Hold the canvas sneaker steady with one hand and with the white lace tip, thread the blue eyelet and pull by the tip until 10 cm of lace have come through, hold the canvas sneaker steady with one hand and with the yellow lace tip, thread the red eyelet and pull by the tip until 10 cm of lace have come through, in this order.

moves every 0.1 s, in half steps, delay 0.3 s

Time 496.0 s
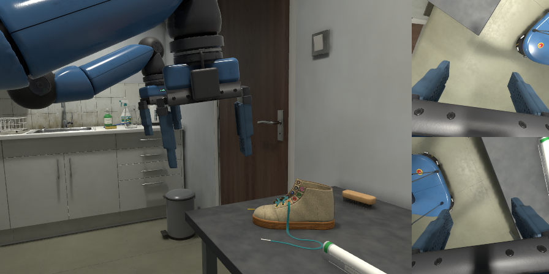C507 R501520351510599513599489513094e434489299 L470520459513599500429509430094e408489408

hold
B501502501
B505506504
B510511508
B515517512
R503502507 B519522516
B523527520
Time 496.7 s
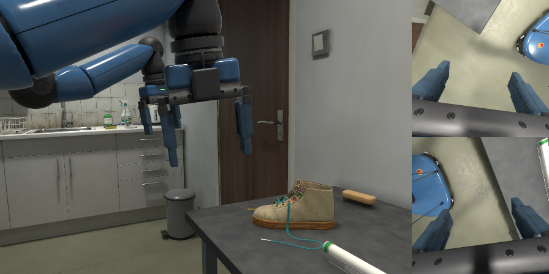C507 R501520353510599513598489514094e435489301 L469519461513599500430509429094e408489409

B527531523
B530535525
B532538526
B533540528
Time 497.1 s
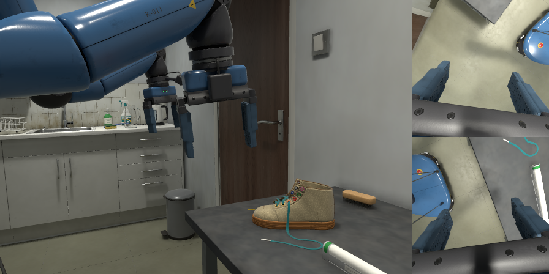C507 R506520369509599513598489518094e442489314 L469520476513599500433509426094e410489421

B534541529
B534541529
B534541529
B533539528
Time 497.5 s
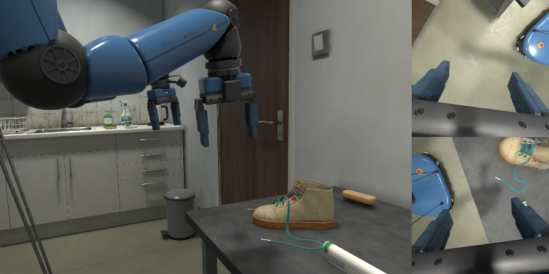C507 R513520403508599514596489527094e453489339 L466520506512599502440509420094e412489443

B531537527
B529534525
B526530522
B522526519
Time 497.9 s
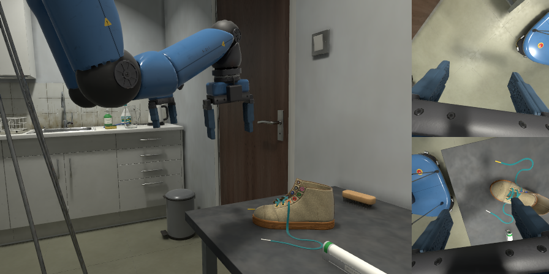C507 R516520435506599514593489535094e462489366 L460520534512599502447509415094e412489466

B518522515
B514516511
B509510508
B504505504
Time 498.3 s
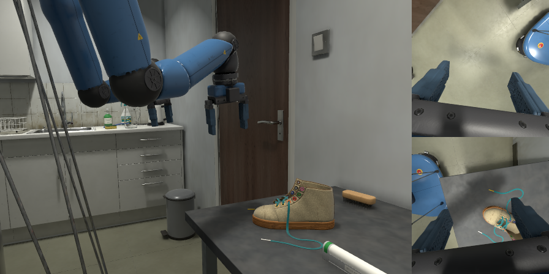C507 R516520459505599515590489541094e467489388 L455521554512599503453508412094e411489484

hold
hold
hold
hold
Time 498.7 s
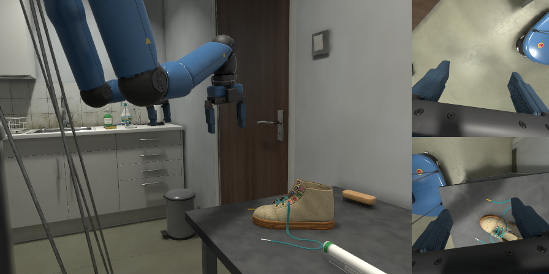C507 R516520467505599515590489543094e469489396 L453521560512599503455508411094e410489491

hold
hold
R500506500e500506500 L500506500e500506500
R499518498e500520500 L499518498e500520500
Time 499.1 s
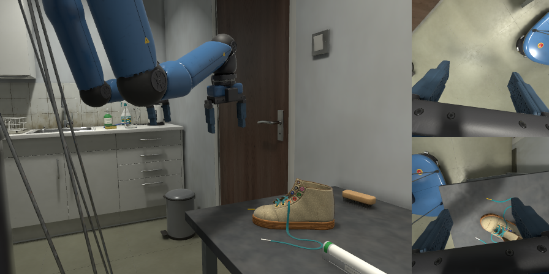C507 R516520465505599515590489543094e469489396 L453520559512599504454509411094e410489490

R499532498e500534500 L499532498e500534500
R499544498e499542498 L499544498e499542498
R500552500e498544496 L500550500e498544496
R501550502e499542498 L501550502e499542498
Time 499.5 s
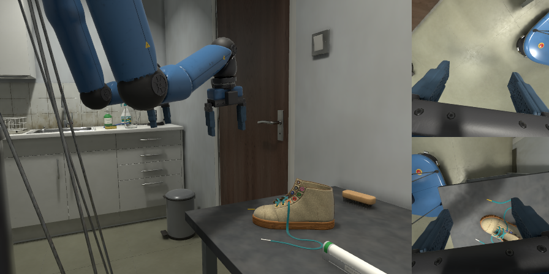C507 R516522466505599515590489543094e469491396 L453522559512599504454509411094e410491490

R501542502e500540500 L501542502e500540500
R500538500e500540500 L500538500e500540500
R499538498e500540500 L499538498e500542500
R499538498e500542500 L499540498e500542500
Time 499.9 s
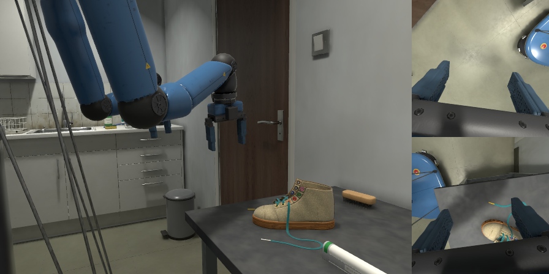C507 R516534466505599515590489543094e469500395 L453534559512599503454509411094e410500490

R500540500e500542500 L500540500e500542500
R500534500e501540502 L500534500e501540502
R500520500e502532504 L500520500e502532504
hold
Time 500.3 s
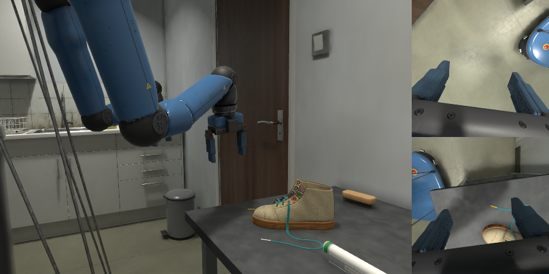C507 R516543466505599515590489543094e469509395 L453543559512599504454509411094e410509490

hold
hold
hold
hold
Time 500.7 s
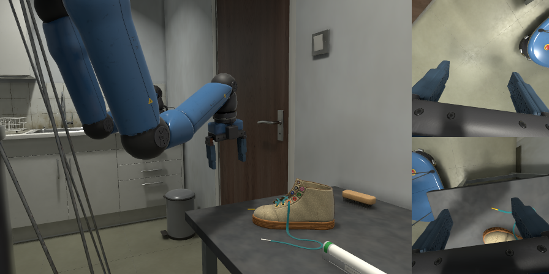C507 R516546466505599515590489543094e469515396 L453547559512599504454509411094e410515490

R506504488499496498460 L508502489501508497500
R513508472498490496460 L517506476500518496500
R522514449497480495460 L527510456503532492500
R532520429495472494460 L537512440504544489500
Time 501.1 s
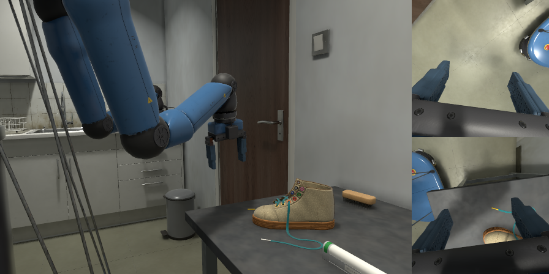C507 R516546465505599515589489543094e469515396 L453547559512599504454509412094e410515490

R539524415493468490460 L550514425507554488500
R543528406493464490460 L556518417510560484500
R544528403493462490464 L558520414511562481500
R544528403490462489500 L557520412511562481500
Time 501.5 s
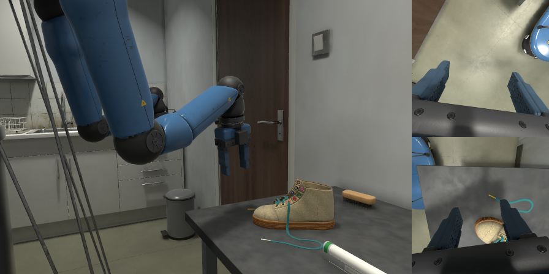C507 R522550453507599513580486558055e467517390 L460549548519598502432515428094e409517485

R544528403490462489500 L557518412514562482500
R545530405491462491500 L558518414517562481500
R541534411488464494500 L558518414518560478500
R533542422487468500500 L558518414521560479500
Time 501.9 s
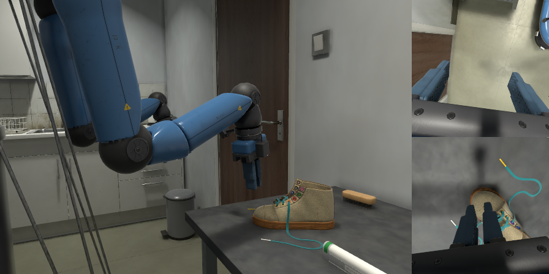C507 R532556432511599510559485579014e463519381 L473553529532595498410529468094e404519474

R520548446487480511500 L558518414523558478500
R508550471488490517500 L558520414523558478500
R501540488492496515500 L558518414524558477500
R498524496494498512500 L558518414529556477500
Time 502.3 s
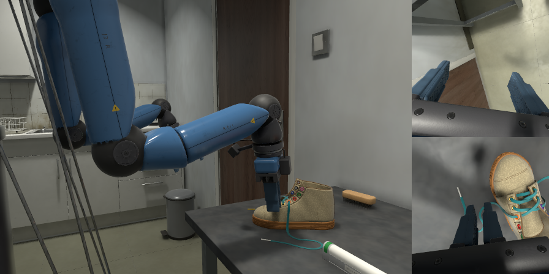C507 R540565414510599506537491592014e462519377 L486557510544590495412544516094e398520466

R497510499 L556518413531554476500
L556516413532554474500
L557516412532552474500
L558518414534550474500
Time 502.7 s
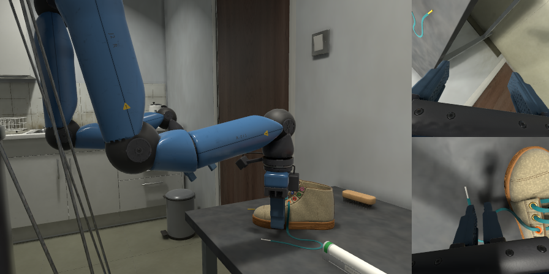C507 R541572411500600500535500594014e467519379 L499562491555583491436549560094e394520464

L558516414536550474500
L558516414538548473500
L555516420537544475500
R500500500 L549514427535538476500
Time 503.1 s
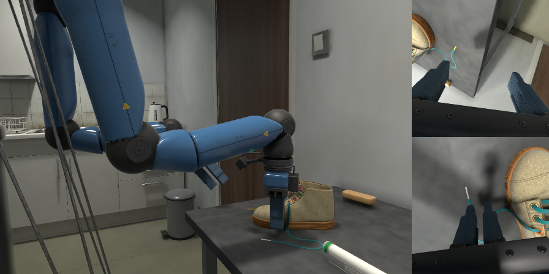C507 R540572411500600500535500594014e467518379 L512565472566574488474537589094e394520464

L541510438530530479500
L532508451523524484500
L522506467517518489500
L515502480510510493500
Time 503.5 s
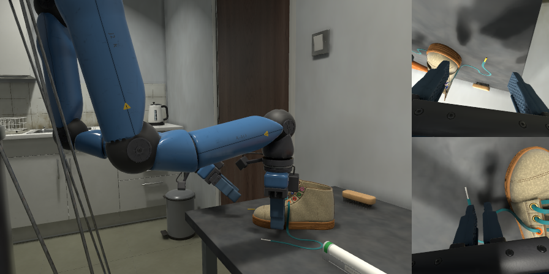C507 R540572411500600500535500594014e467518379 L522569457573566485506515599094e399520465

L506500490
hold
L500500500500500500500
hold
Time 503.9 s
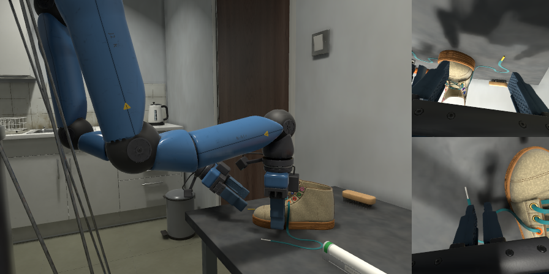C507 R540572411500600500535500594014e467518379 L527570449577562484520500598094e403520464

R499500498
R497508493500502500500
R491516486
R489522481500502500500
R489524481500502500500
R491522486500502500500
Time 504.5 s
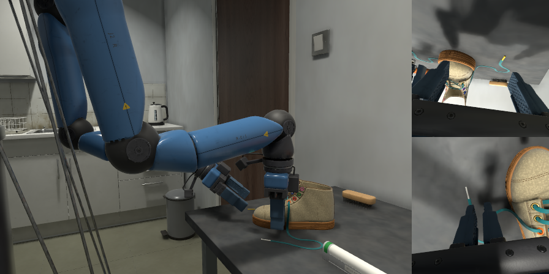C507 R540572411500600500535500594014e467519379 L527570449577562484520500598094e404520464

R495516494
R499514498
R500512500
hold
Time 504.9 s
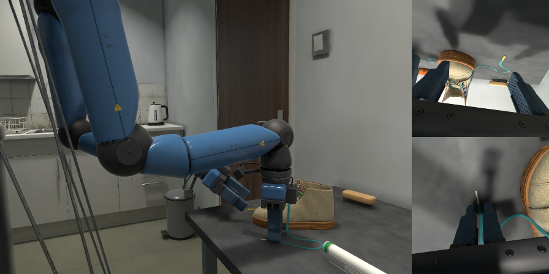C507 R538578407500600500537500593014e464519377 L527570449577562484520500598094e404520464

hold
hold
R500504500500500500486
hold
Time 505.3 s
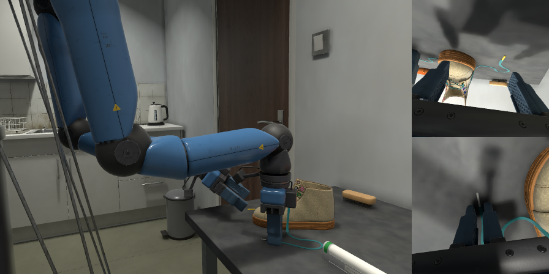C507 R538580407500600500537500593014e464519377 L527570449577562484520500598094e404520464

hold
hold
hold
hold
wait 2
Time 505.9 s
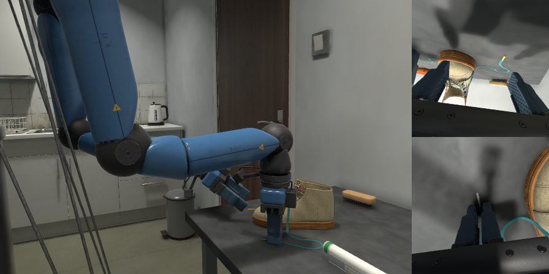C507 R538580407500600500537500593011e464519377 L527570449577562484520500598094e404520464

R501492502
R501478502500502500500
R506454504501508502500
R510438506502514504500
R517440512502522504500
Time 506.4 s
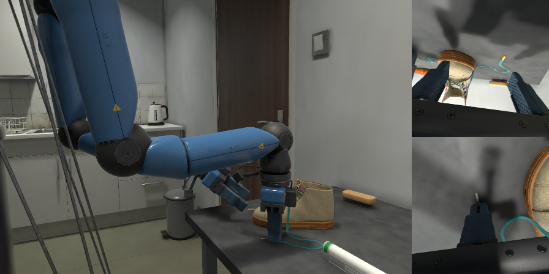C507 R538579407500600500537500593002e463519377 L527570449577562484520500598094e404520464

R523448515504530505500
R525454519505534506500
R526456521503536507500
R527460533503534505500
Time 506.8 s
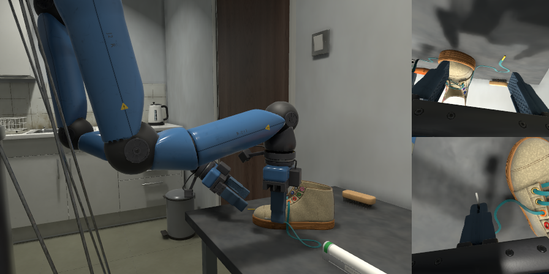C507 R541567409498600502549499587002e467519378 L527570449577562484520500598094e404520464

R526466550503532505500 L499500498
R520478564502524504500 L506500488
R516492570501516502500 L512502474
R523502558502508499500 L520504455
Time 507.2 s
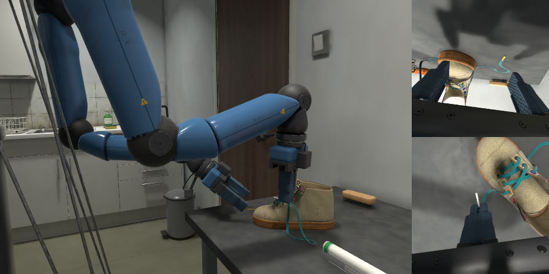C507 R546558414495600505568500573002e476516382 L527570449577562484520500598094e404520464

R531504536502504499500 L527506440
R528504517 L533508444
R521504507 L535508457500502500500
L538506473
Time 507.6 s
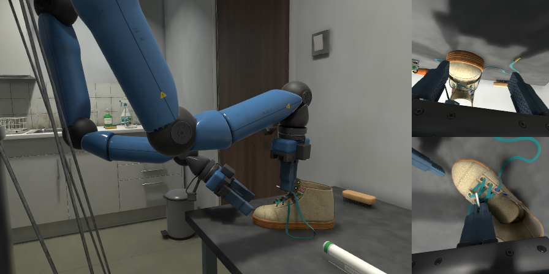C507 R551556428494600506577501563002e484513388 L531571442577562484520500598094e407519463

L539506483
R500498500 L540506492
L539506494
L533504495
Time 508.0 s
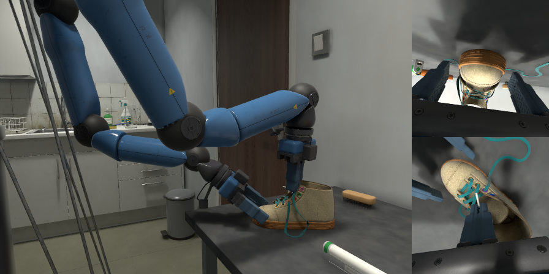C507 R555557430494600507578500563002e488511390 L539573433577562484521500598094e417518460

L522502496
L510502497
hold
R498498501
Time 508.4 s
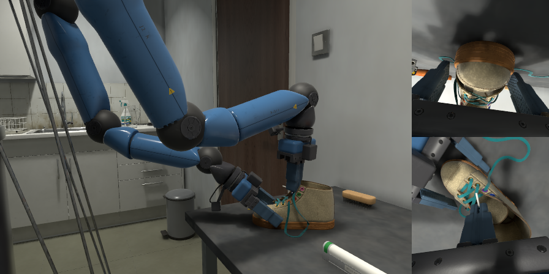C507 R555557430494600507578500563002e488511390 L547574432577562483521500598094e426515458

L500498500500500500485
hold
hold
R500500500
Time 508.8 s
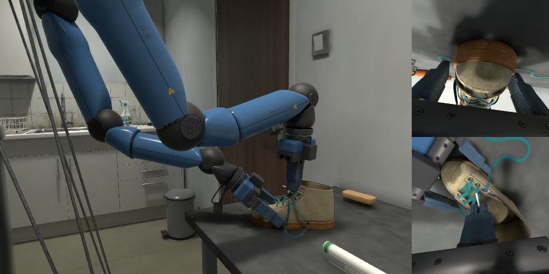C507 R555556430494600507578500563002e488511390 L548574432577562483521500598094e428514458

hold
hold
hold
hold
R510504497
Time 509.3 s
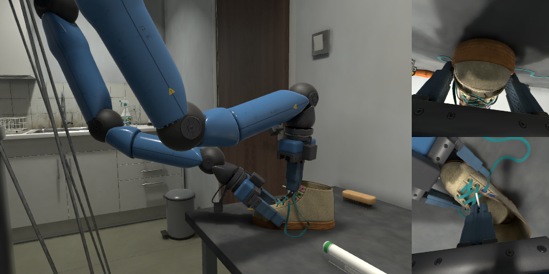C507 R555557430494600507578500563002e488511390 L548574432577562483521500598081e428514458

R520506495500502500500
R526508494500506500500
R528512493500506500500
R520512495499510498500
R508510498499516498500
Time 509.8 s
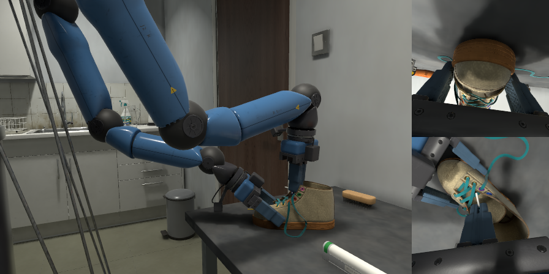C507 R557557430494600507578500563002e489510391 L548574432577562483521500598081e428514458

R497510499500518500500
R496510500500516500500
R498508501500512500500
R498504501500508500500
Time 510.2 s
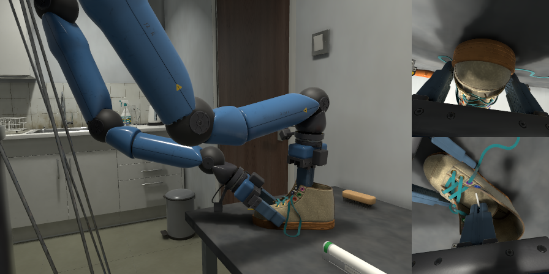C507 R561560429495600507583500556002e492508391 L548574432577562483521500598081e428514458

hold
hold
hold
R499498503
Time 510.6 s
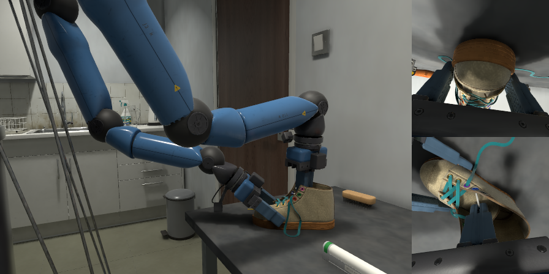C507 R561562429496600507588500548002e491509390 L548574432577562483521500598081e428514458

R496500506
R495500509
R495498509500502500500
R496498506500506500500
R496498502500512500500
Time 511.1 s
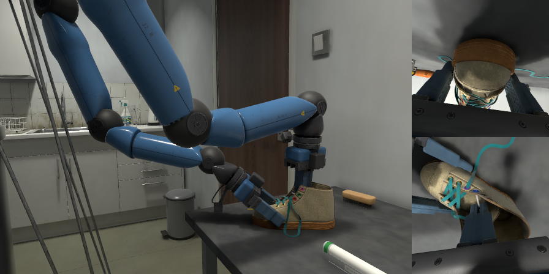C507 R560562430496600507588500547002e491509391 L548574432577562483521500598081e428514458

R495500503497520499500
R491498504497528499500
R492498506497530499500
R492498506497530499500
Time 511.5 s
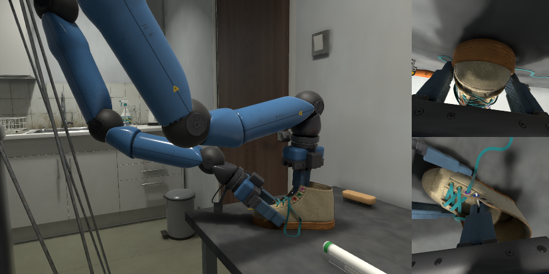C507 R560561431496600508590500543002e490509391 L548574432577562483521500598081e428514458

R494500505497526499500
R495500503498520501500
R496498502500514500500
R496498502499508498500
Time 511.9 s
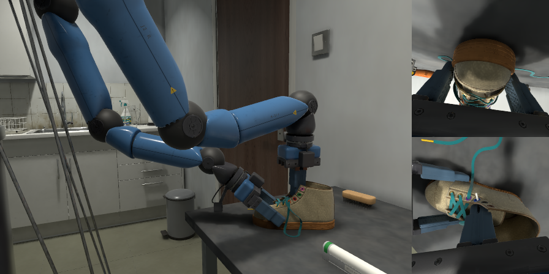C507 R558561432499600506598500520002e488510391 L548574432577562483521500598081e428514458

hold
hold
R500500500
R500500500500500500514
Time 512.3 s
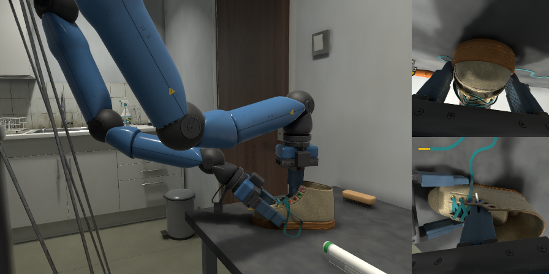C507 R557561432500600505599500511002e487511391 L548574432577562483521500598081e428514458

R500500500500500500508
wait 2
R498496501
R498486501
R500472500
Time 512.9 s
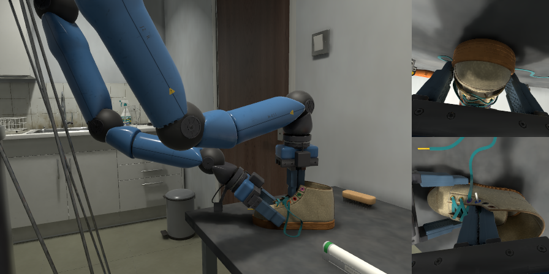C507 R557561432500600505599500511010e487511391 L548574432577562483521500598081e428514458

R501448502
R499432507496500500503
R496452524484500499500
R494484543470500499500
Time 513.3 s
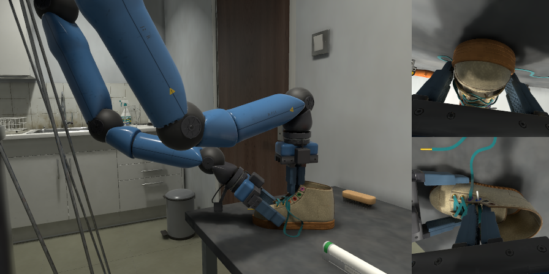C507 R557558432500600505599500511010e488510392 L548574432577562484521500598081e428514458

R496504551465500497500
R496516546467500496500
R497538521479500499500
R499556498
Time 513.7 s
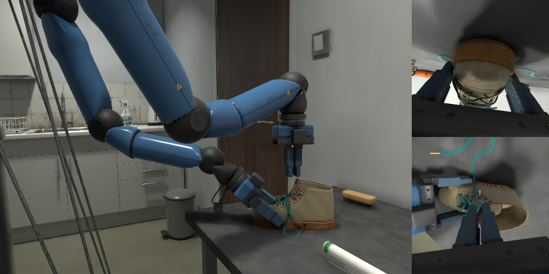C507 R556549437500600493599500511010e491507398 L548574432577562484521500598081e428514457

R501552488
R499538489
R501526493
R499516494
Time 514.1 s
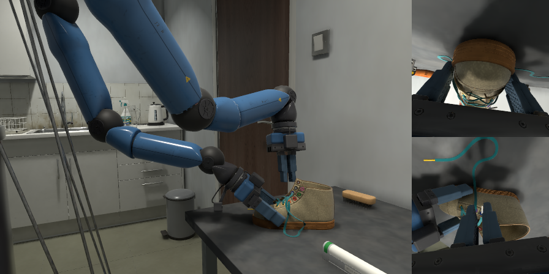C507 R556555443502597477599501511013e493503406 L548574432577562483521500598081e428514458

R499508498
R499502498
hold
R499500498500500500487
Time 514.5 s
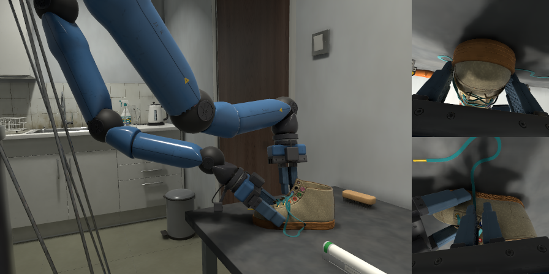C507 R556563441502597478599501511013e492504404 L548574432577562484521500598081e428514457

R500500500
hold
hold
hold
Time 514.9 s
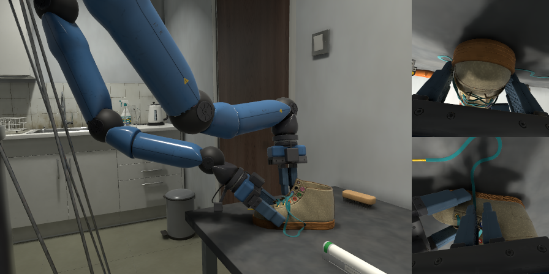C507 R556564441502597478599501511013e492504404 L548574432577562483521500598081e428514458

hold
hold
hold
R497498508
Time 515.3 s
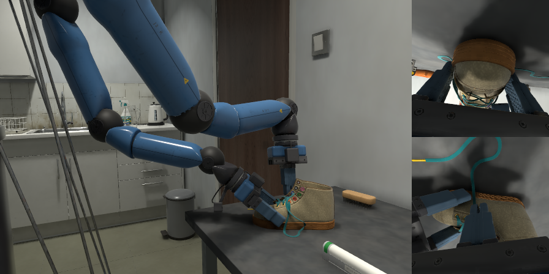C507 R556564441502597478599501511002e492504404 L548574432577562483521500598081e428514458

R497498517
R499500521
R499498521
R500500522501502497500
R502500523504502494500
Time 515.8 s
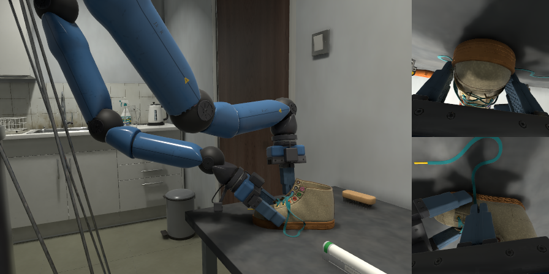C507 R556564443502597478599501511002e493503405 L548574432577562484521500598081e428514458

R510500524506502488500
R518502527510502484500
R522502532514504478500
R526502536515504475500
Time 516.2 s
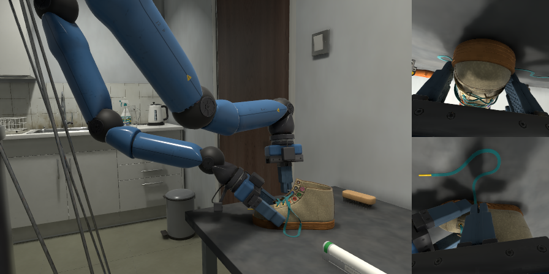C507 R556564447504598478599499510002e493502408 L548574432577562483521500598081e428514458

R528502540516504474500
R530504539518504473500
R527512533518502473500
R527520527516500474500
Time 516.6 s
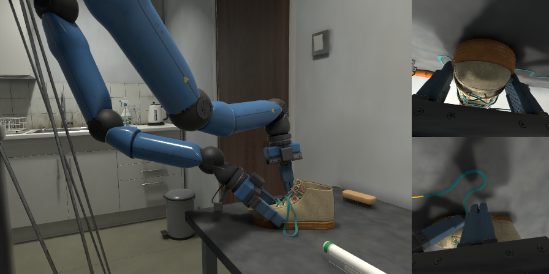C507 R561564454518598487598483507002e491503408 L548574432577562484521500598081e428514458

R523528520515498477500
R520534515514496478500
R518532509511496481500
R514528506510496484500
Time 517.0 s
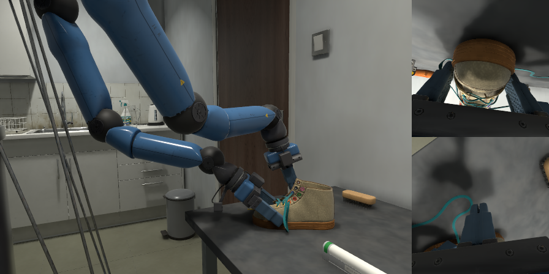C507 R566566461534594498594466502002e488505407 L548574432577562484521500598081e428514458

R511520504507496488500
R505512502
R502506499501498497500
hold
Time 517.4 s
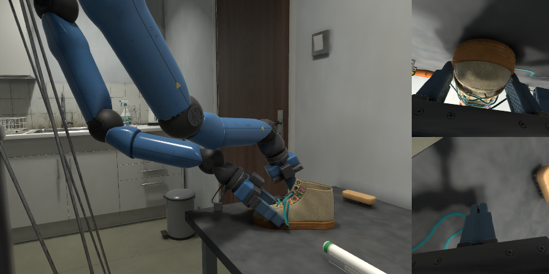C507 R571574465549587508587451500002e486506405 L548574432577562484521500598081e428514458

hold
hold
R498500501500500500514 L500498500500500500513
R500500500500500500512
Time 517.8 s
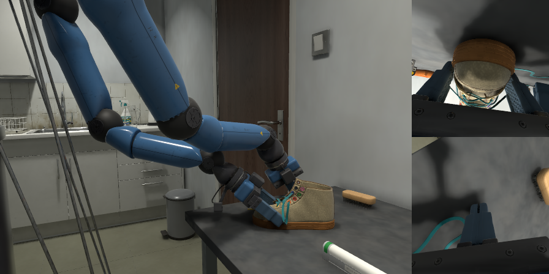C507 R572576465551585510586448500002e485507405 L548574432577562484521500598081e428514458

R500498500
R500498500
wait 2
R500496500
R500486500
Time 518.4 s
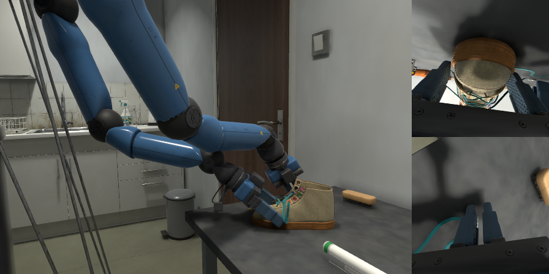C507 R572575465551585510586448500014e486507405 L548574432577562483521500598094e428514458

R497474499
R490462498495492503500
R485458496489484505500 L496500500
R479474494486476507500 L487496502
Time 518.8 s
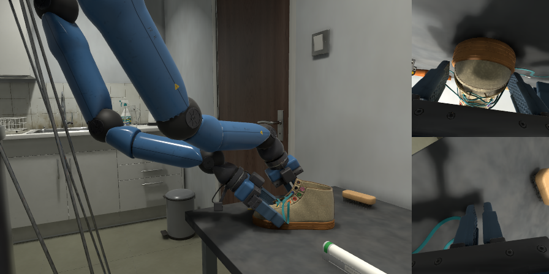C507 R572574465551585510586448500014e485507405 L548574432577562484521500598094e428514458

R475494494482472509500 L475492503
R471502494480470510500 L455486504
R471500494483468511500 L437480504
R471502494483468511500 L427476496
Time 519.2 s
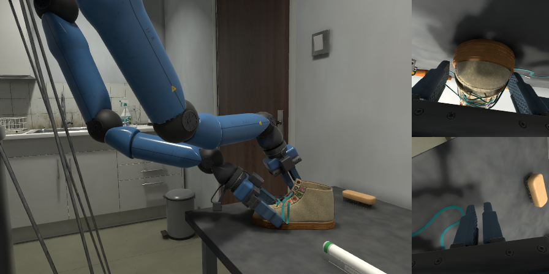C507 R569567464547587510586452514014e483509403 L547574432577562484521500598094e427515458

R472500493485468510500 L427476482
R472500493485468510500 L439480476
R472502493486468511500 L455486475
R472502493487468511500 L471492481
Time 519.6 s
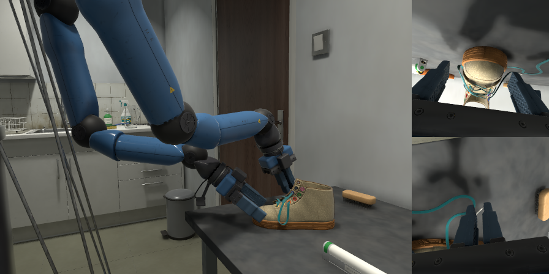C507 R563568463539592508583462540014e483509402 L534570432577562484521500598094e413518460

R472502493487468511500 L481496489
R471502494488468512500 L492496493
R471500494488466512500
R472500493490466512500 L500500500
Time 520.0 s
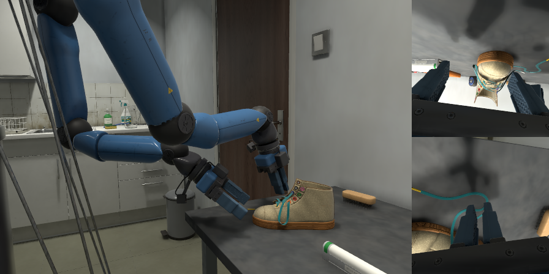C507 R556568461530595506573473563014e482510402 L523567427577562484521500598094e403520462

R472502493490466512500
R471502492490466512500
R471500494493466512500
R471500494494466512500
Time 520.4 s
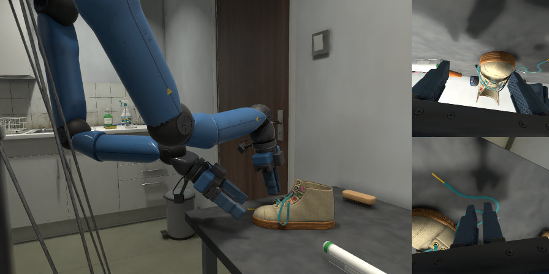C507 R550568460520598504556485582014e481510401 L523566426577562484521500598094e403520462

R472500493494466512500
R473500495494468512500
R475500494496472511500
R480500496498476510500
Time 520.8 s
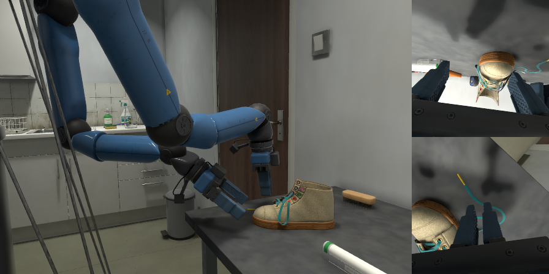C507 R544568458511599502533494594014e480511401 L523566426577562484521500598094e403520462

R485500496497480508500
R489500496498486505500
R492500497499492503500
hold
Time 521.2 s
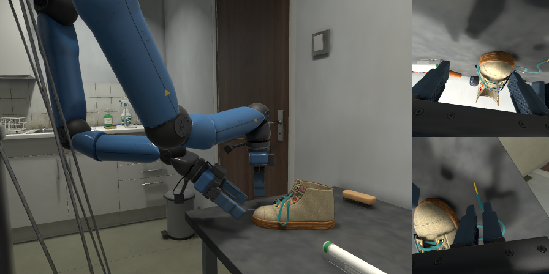C507 R538568457503600501512499599014e480511400 L523566426577562484521500598094e403520462

hold
hold
R501510502
R503524501500502500500
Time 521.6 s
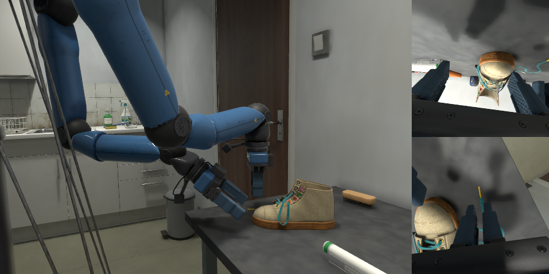C507 R537568457500600500505500600014e480511400 L523566426577562484521500598094e403520462

R504536498500504500500
R504540500500504500500
R503532501
R503520501
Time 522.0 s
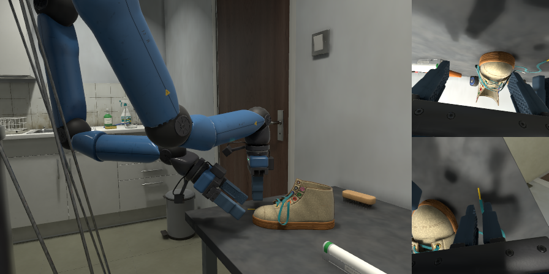C507 R537572457500600500506500600014e480511400 L523566426577562484521500598094e403520462

R502516499
R500512500
hold
hold
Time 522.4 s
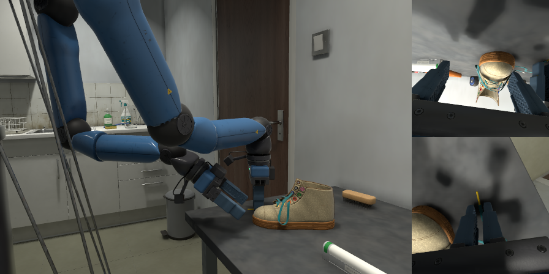C507 R538579457500600500507500600014e481510401 L523566426577562484521500598094e403520462

R499502498500500500486
hold
hold
hold
R500502500
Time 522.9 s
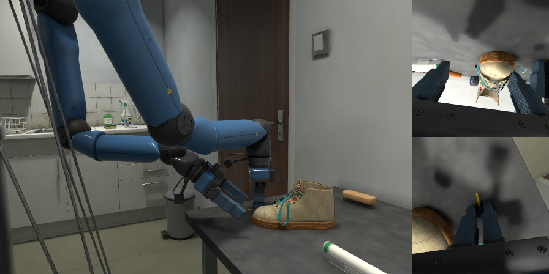C507 R538580457500600500507500600013e481510401 L523566426577562484521500598094e403520462

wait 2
R500490500
R502474499
R507454497500494500500
R513442494499486503500
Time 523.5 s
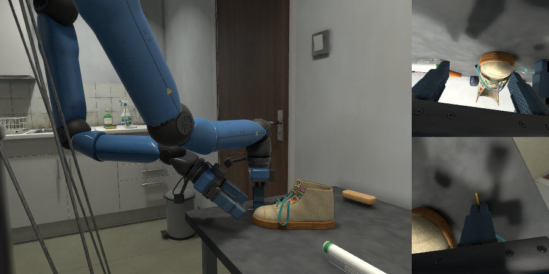C507 R538580457500600500507500600002e481510401 L522566426577562484521500598094e403520462

R522448490498476505500
R531460487498468505500
R533466486498466505500
R532466484498466505500
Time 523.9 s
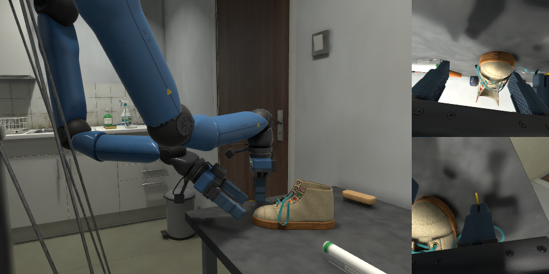C507 R539571456500600500502500600002e482510401 L523566426577562484521500598094e403520462

R532466484498464505500
R533468482498464505500 L500500500
R527470469497466504500 L509504505
R519474453499468503500 L522508514
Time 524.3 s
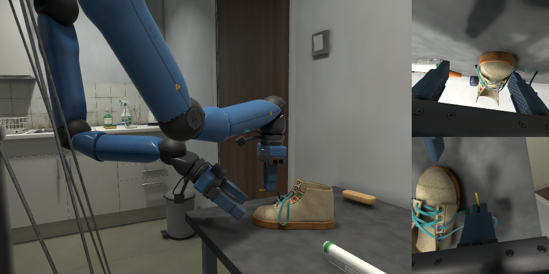C507 R546563453495600498477501597002e488507402 L523566426577562484521500598094e403520462

R505484437501476502500 L540516523
R496494428501486502500 L553522527
R503504438498492501500 L553520523
R517506456498496501500 L549516514
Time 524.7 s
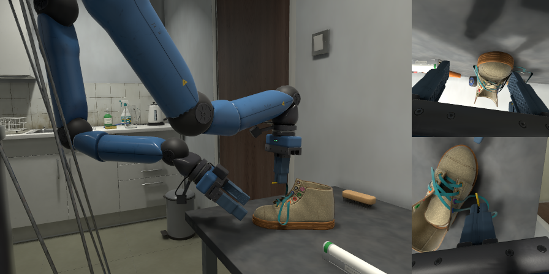C507 R552556446493600496452501588002e492505402 L525567428577562483521500598094e404520462

R521504474 L545512505
R517502485 L542508500
R508502494 L542508495
L539506494
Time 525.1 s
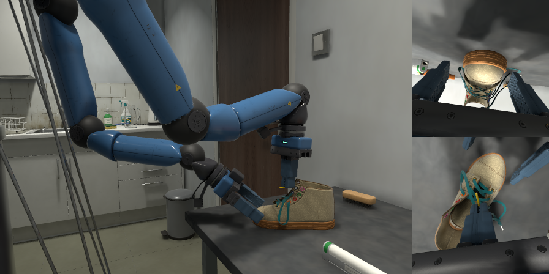C507 R554556433493600495446500584002e490508395 L536572432577562483521500598094e415518460

L530504494
L521502497
L510502497
hold
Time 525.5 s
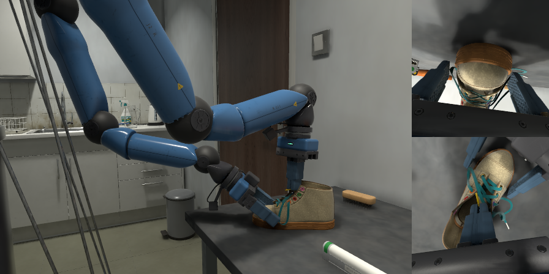C507 R556557431493600495446500584002e491508395 L546574432577562483521500598094e426515458

L500498500
L500498500500500500485
hold
hold
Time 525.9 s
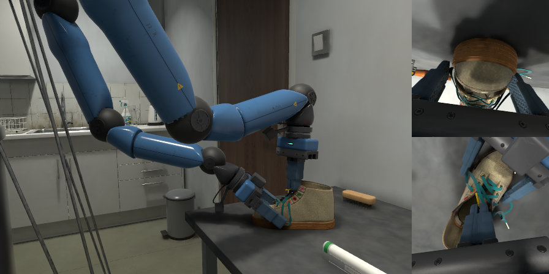C507 R556557431493600495446500584002e491508395 L549574431577562484521500598094e429514457

hold
hold
hold
hold
hold
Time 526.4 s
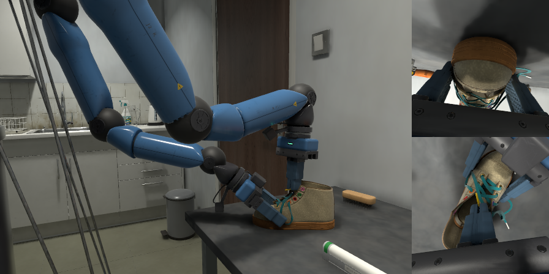C507 R556557431493600495446500584002e491508395 L549574431577562484521500598081e429514457

R508502498500498500500
R519506498500496500500
R527510496500494500500
R526512494500494500500
R516512497500490500500
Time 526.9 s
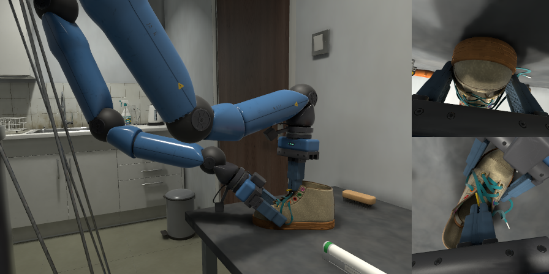C507 R557557431493600495445500583002e492507395 L549574431577562484521500598081e429514457

R504512498500484500500
R497510499501482497500
R497508499501484497500
R497506499500488500500
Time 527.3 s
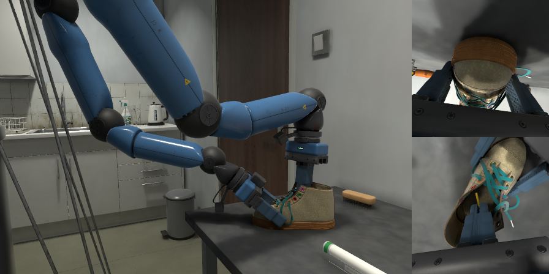C507 R562560430492600494439500579002e496505396 L549574431577562484521500598081e429514457

R498504501498492501500
hold
hold
hold
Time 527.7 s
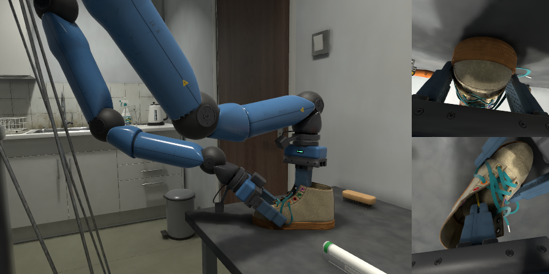C507 R561561430494600494431500573002e495506395 L549574431577562484521500598081e429514457

R495500498
R494500496
R493500495
R493498495
R494498496502494499500
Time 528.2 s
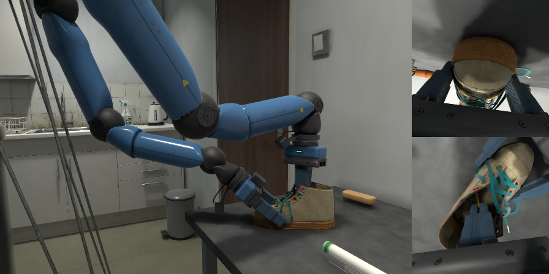C507 R561562430494600493430501572002e494506396 L549574431577562484521500598081e429514457

R495500498502488499500
R492500497502480499500
R490498498502472499500
R489498496502470499500
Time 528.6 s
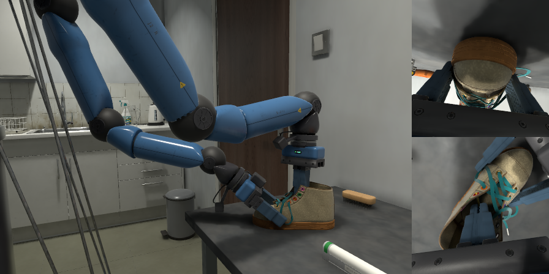C507 R560562429494600494429500570002e493507395 L549574431577562484521500598081e429514457

R489500496502470499500
R492500497502474499500
R495498498502480499500
R496498500502486499500
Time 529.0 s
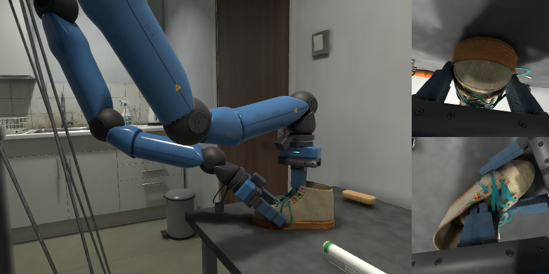C507 R558561429496600494417500556002e490509393 L549574431577562484521500598081e429514457

R497500499500492500500
R497500499500496500500
hold
hold
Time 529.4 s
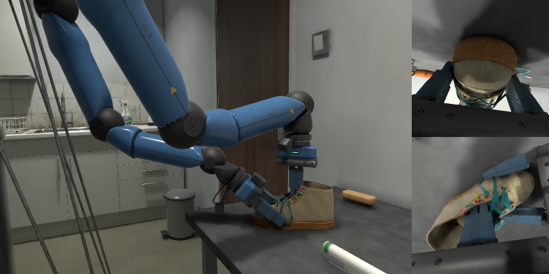C507 R556561428498600495410500543002e488510392 L549574431577562484521500598081e429514457

hold
R500500500500500500514
R500500500500500500508
hold
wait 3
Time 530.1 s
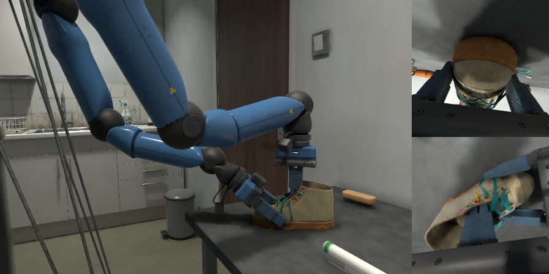C507 R556561428498600495409500540002e488510392 L549574431577562483521500598081e429514457

R499498498
R499486498
R499470498
R499446498
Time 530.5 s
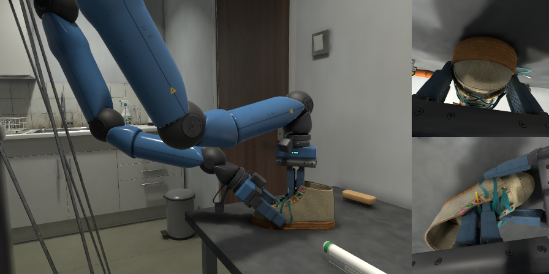C507 R556561428498600495409500540010e488510392 L549574431577562483521500598081e429514457

R497434495504500498503
R491454478514500493500
R483484460526500490500
R479504452531500487500
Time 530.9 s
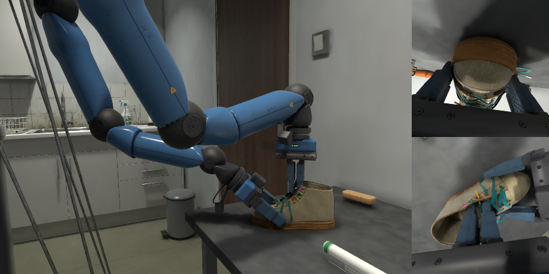C507 R556555428498600495409500540010e488510392 L549574431577562483521500598081e429514457

R481516456529500486500
R490538478518500491500
R501556502
R505554511
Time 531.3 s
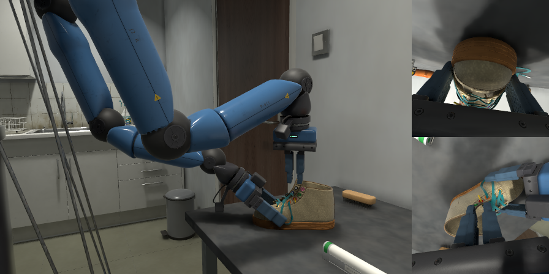C507 R553549421505599512409500540013e480515384 L549574431577562483521500598081e429514457

R504540509500500500500
R501524506
R500516504
hold
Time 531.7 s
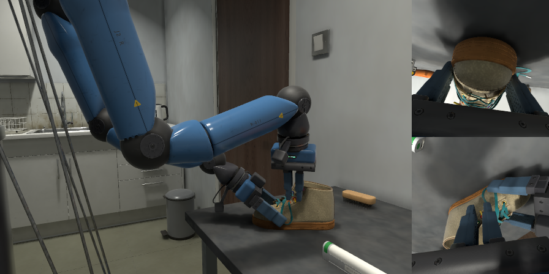C507 R552558419509598520408500540013e473517380 L549574431577562484521500598081e429514457

hold
hold
R500500500500500500487
R500500500
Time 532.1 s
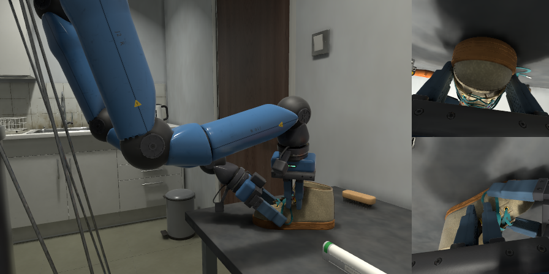C507 R553564420509597520408500540013e473517380 L549574431577562484521500598081e429514457

hold
hold
hold
hold
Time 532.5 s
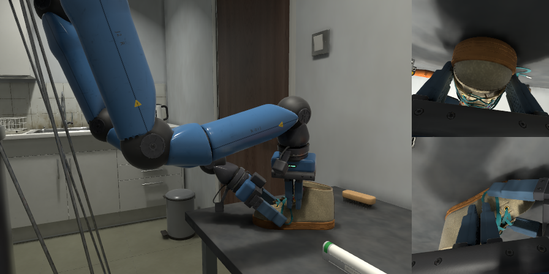C507 R553564420509597520408500540003e473517380 L549574431577562483521500598081e429514457

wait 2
R497498493
R493498486
R491498482
R491498482
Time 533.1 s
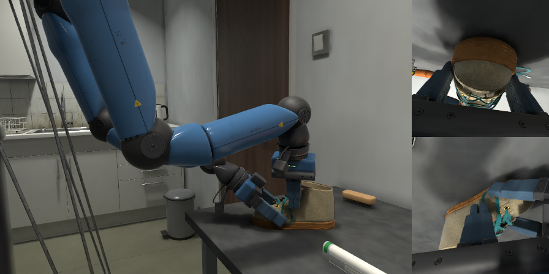C507 R553564420509597520408500540002e473517380 L549574431577562483521500598081e429514457

R493498481499500498500
R492500479500500496500
R491504473498496492500
R491504467498494487500
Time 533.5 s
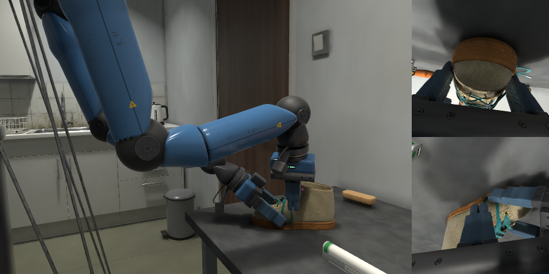C507 R552563417509597520408500540002e471518379 L549574431577562483521500598081e429514457

R489504463497494486500
R488504461497494484500
R490506461496492482500
R491506462496492482500
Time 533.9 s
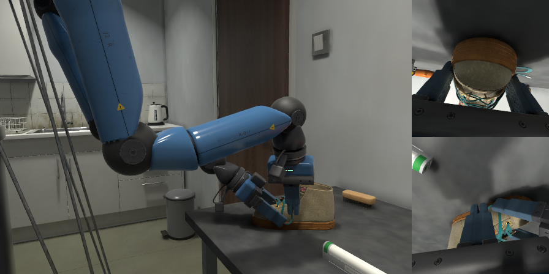C507 R550564412513597520408505538002e465519376 L549574431577562483521500598081e429514457

R490512465496494482500
R491518467497496484500
R493524472498496483500
R493530477497498484500
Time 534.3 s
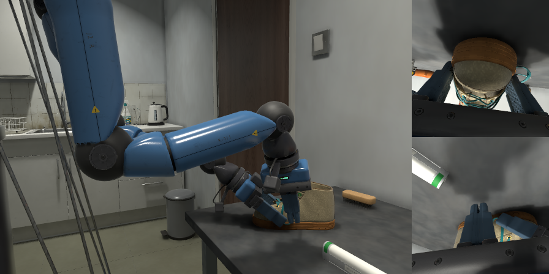C507 R547565402526595519407519532002e455520373 L549574431577562483521500598081e429514457

R493534481497498486500
R494534483498500487500
R496526487497500490500
R497516493498500492500
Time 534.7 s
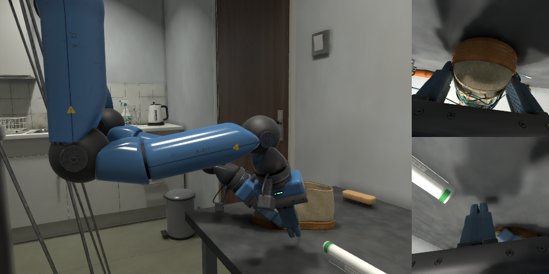C507 R546570396535592518409529529002e446520371 L549574431577562483521500598081e429514457

R498508496
hold
hold
hold
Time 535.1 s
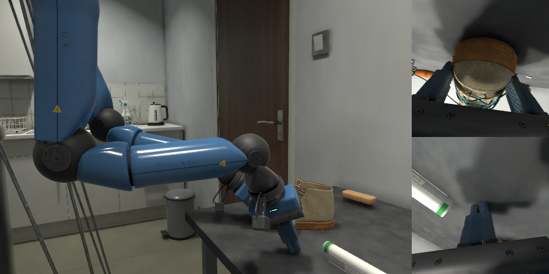C507 R545576393544588517412538528002e441519370 L549574431577562483521500598081e429514457

R500498500500500500514 L500498500500500500513
R500498500500500500512
hold
R500500500
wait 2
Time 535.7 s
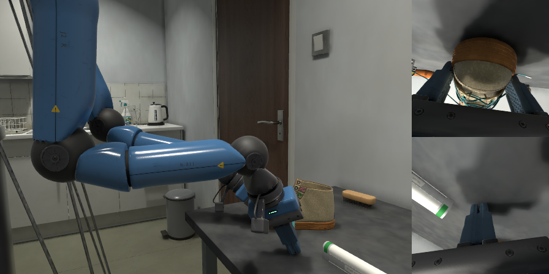C507 R545577393544588517412538529002e440519370 L549574431577562483521500598081e429514457

R500492500
R500480500
R496458500499500498500
R488434497498500496500
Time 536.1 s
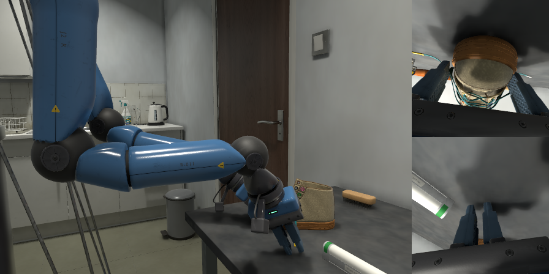C507 R545577393544588517412538529014e440519370 L549574431577562483521500598094e429514457

R479420494498502492536 L492498502
R472414493497504488500 L483494502
R470420492497504488500 L469490504
R472434493497504490500 L450486507
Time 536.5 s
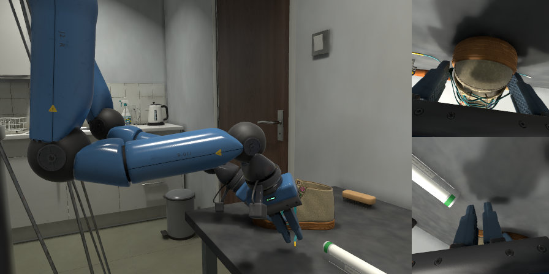C507 R544568393545588516413540528014e438519370 L549574431577562483521500598094e429514457

R479452494498502492500 L434478510
R487468495499502494500 L421468512
R493482499 L421462512
L428462513
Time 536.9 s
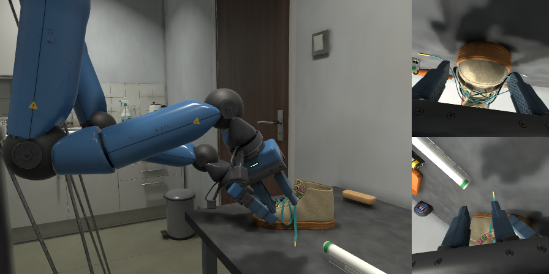C507 R539552391552584513417547530035e430517368 L544573432577562483521500598094e421516459

R500500500 L441466511
L454472507
L467478505
L479486503
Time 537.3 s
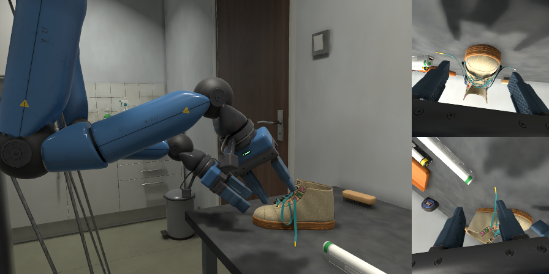C507 R536546391555582512419550531050e428517367 L525565435577562484521500598094e403520463

L489492501
hold
L498500501
hold
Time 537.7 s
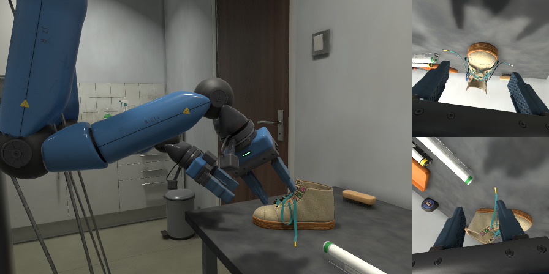C507 R536546390555582512419550531050e428517367 L517560436577562483521500598094e394520465

hold
hold
hold
hold
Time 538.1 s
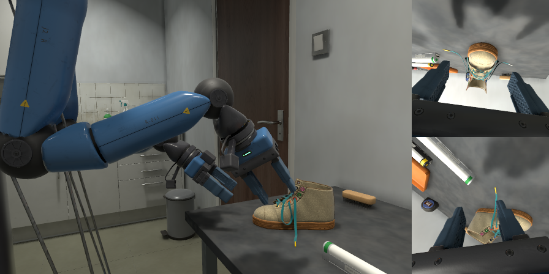C507 R536546390555582512419550531050e428517367 L516559436577562483521500598094e394520465

hold
hold
hold
hold
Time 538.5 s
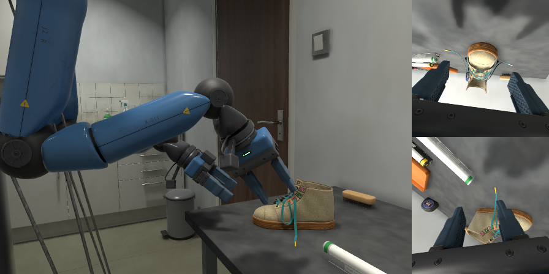C507 R536546390555582512419550531050e428517367 L516559436577562483521500598094e394520465

hold
hold
hold
hold
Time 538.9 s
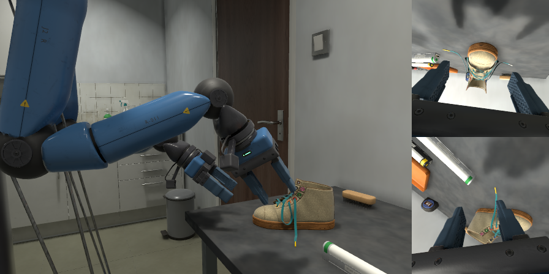C507 R536546390555582512419550531050e428517367 L516559436577562483521500598094e394520465

hold
hold
hold
hold
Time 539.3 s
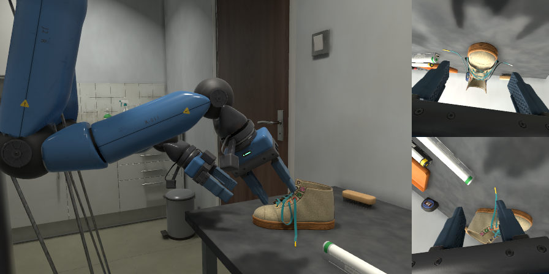C507 R536546390555582512419550531050e428517367 L516559436577562483521500598094e394520465

hold
hold
hold
hold
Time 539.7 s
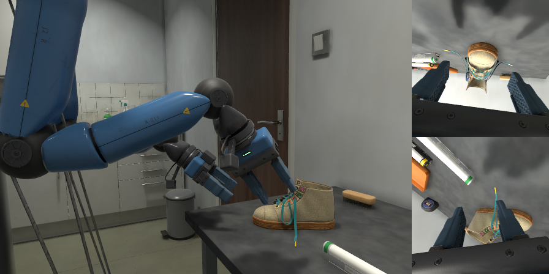C507 R536546390555582512419550531050e428517367 L516559436577562483521500598094e394520465

hold
hold
hold
hold
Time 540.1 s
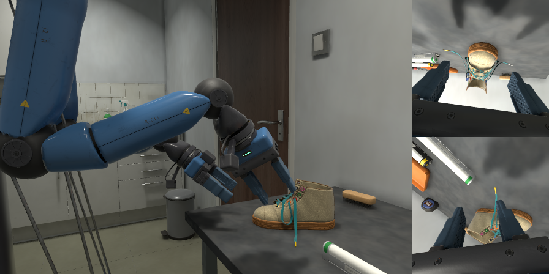C507 R536546390555582512419550531050e428517367 L516559436577562483521500598094e394520465

hold
hold
hold
hold
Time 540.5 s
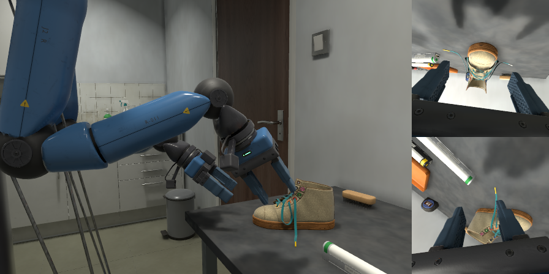C507 R536546390555582512419550531050e428517367 L516559436577562483521500598094e394520465

hold
hold
hold
hold
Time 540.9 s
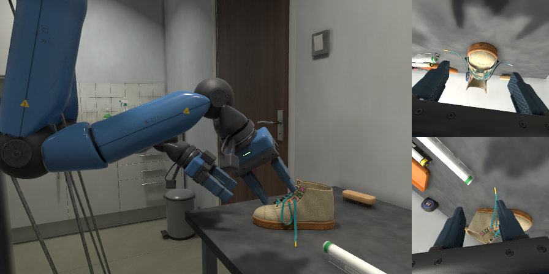C507 R536546390555582512419550531050e428517367 L516559436577562483521500598094e394520465

hold
hold
hold
hold
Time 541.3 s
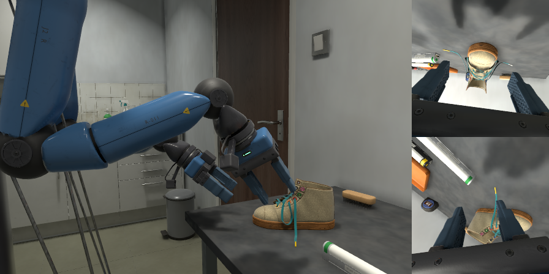C507 R536546390555582512419550531050e428517367 L516559436577562483521500598094e394520465

hold
hold
hold
hold
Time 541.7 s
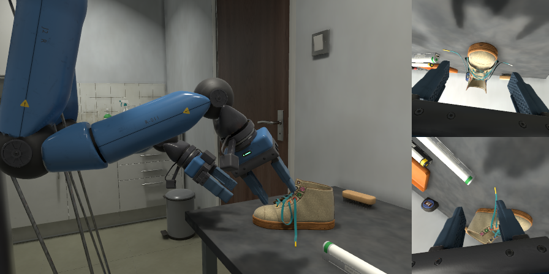C507 R536546390555582512419550531050e428517367 L516559436577562483521500598094e394520465

done
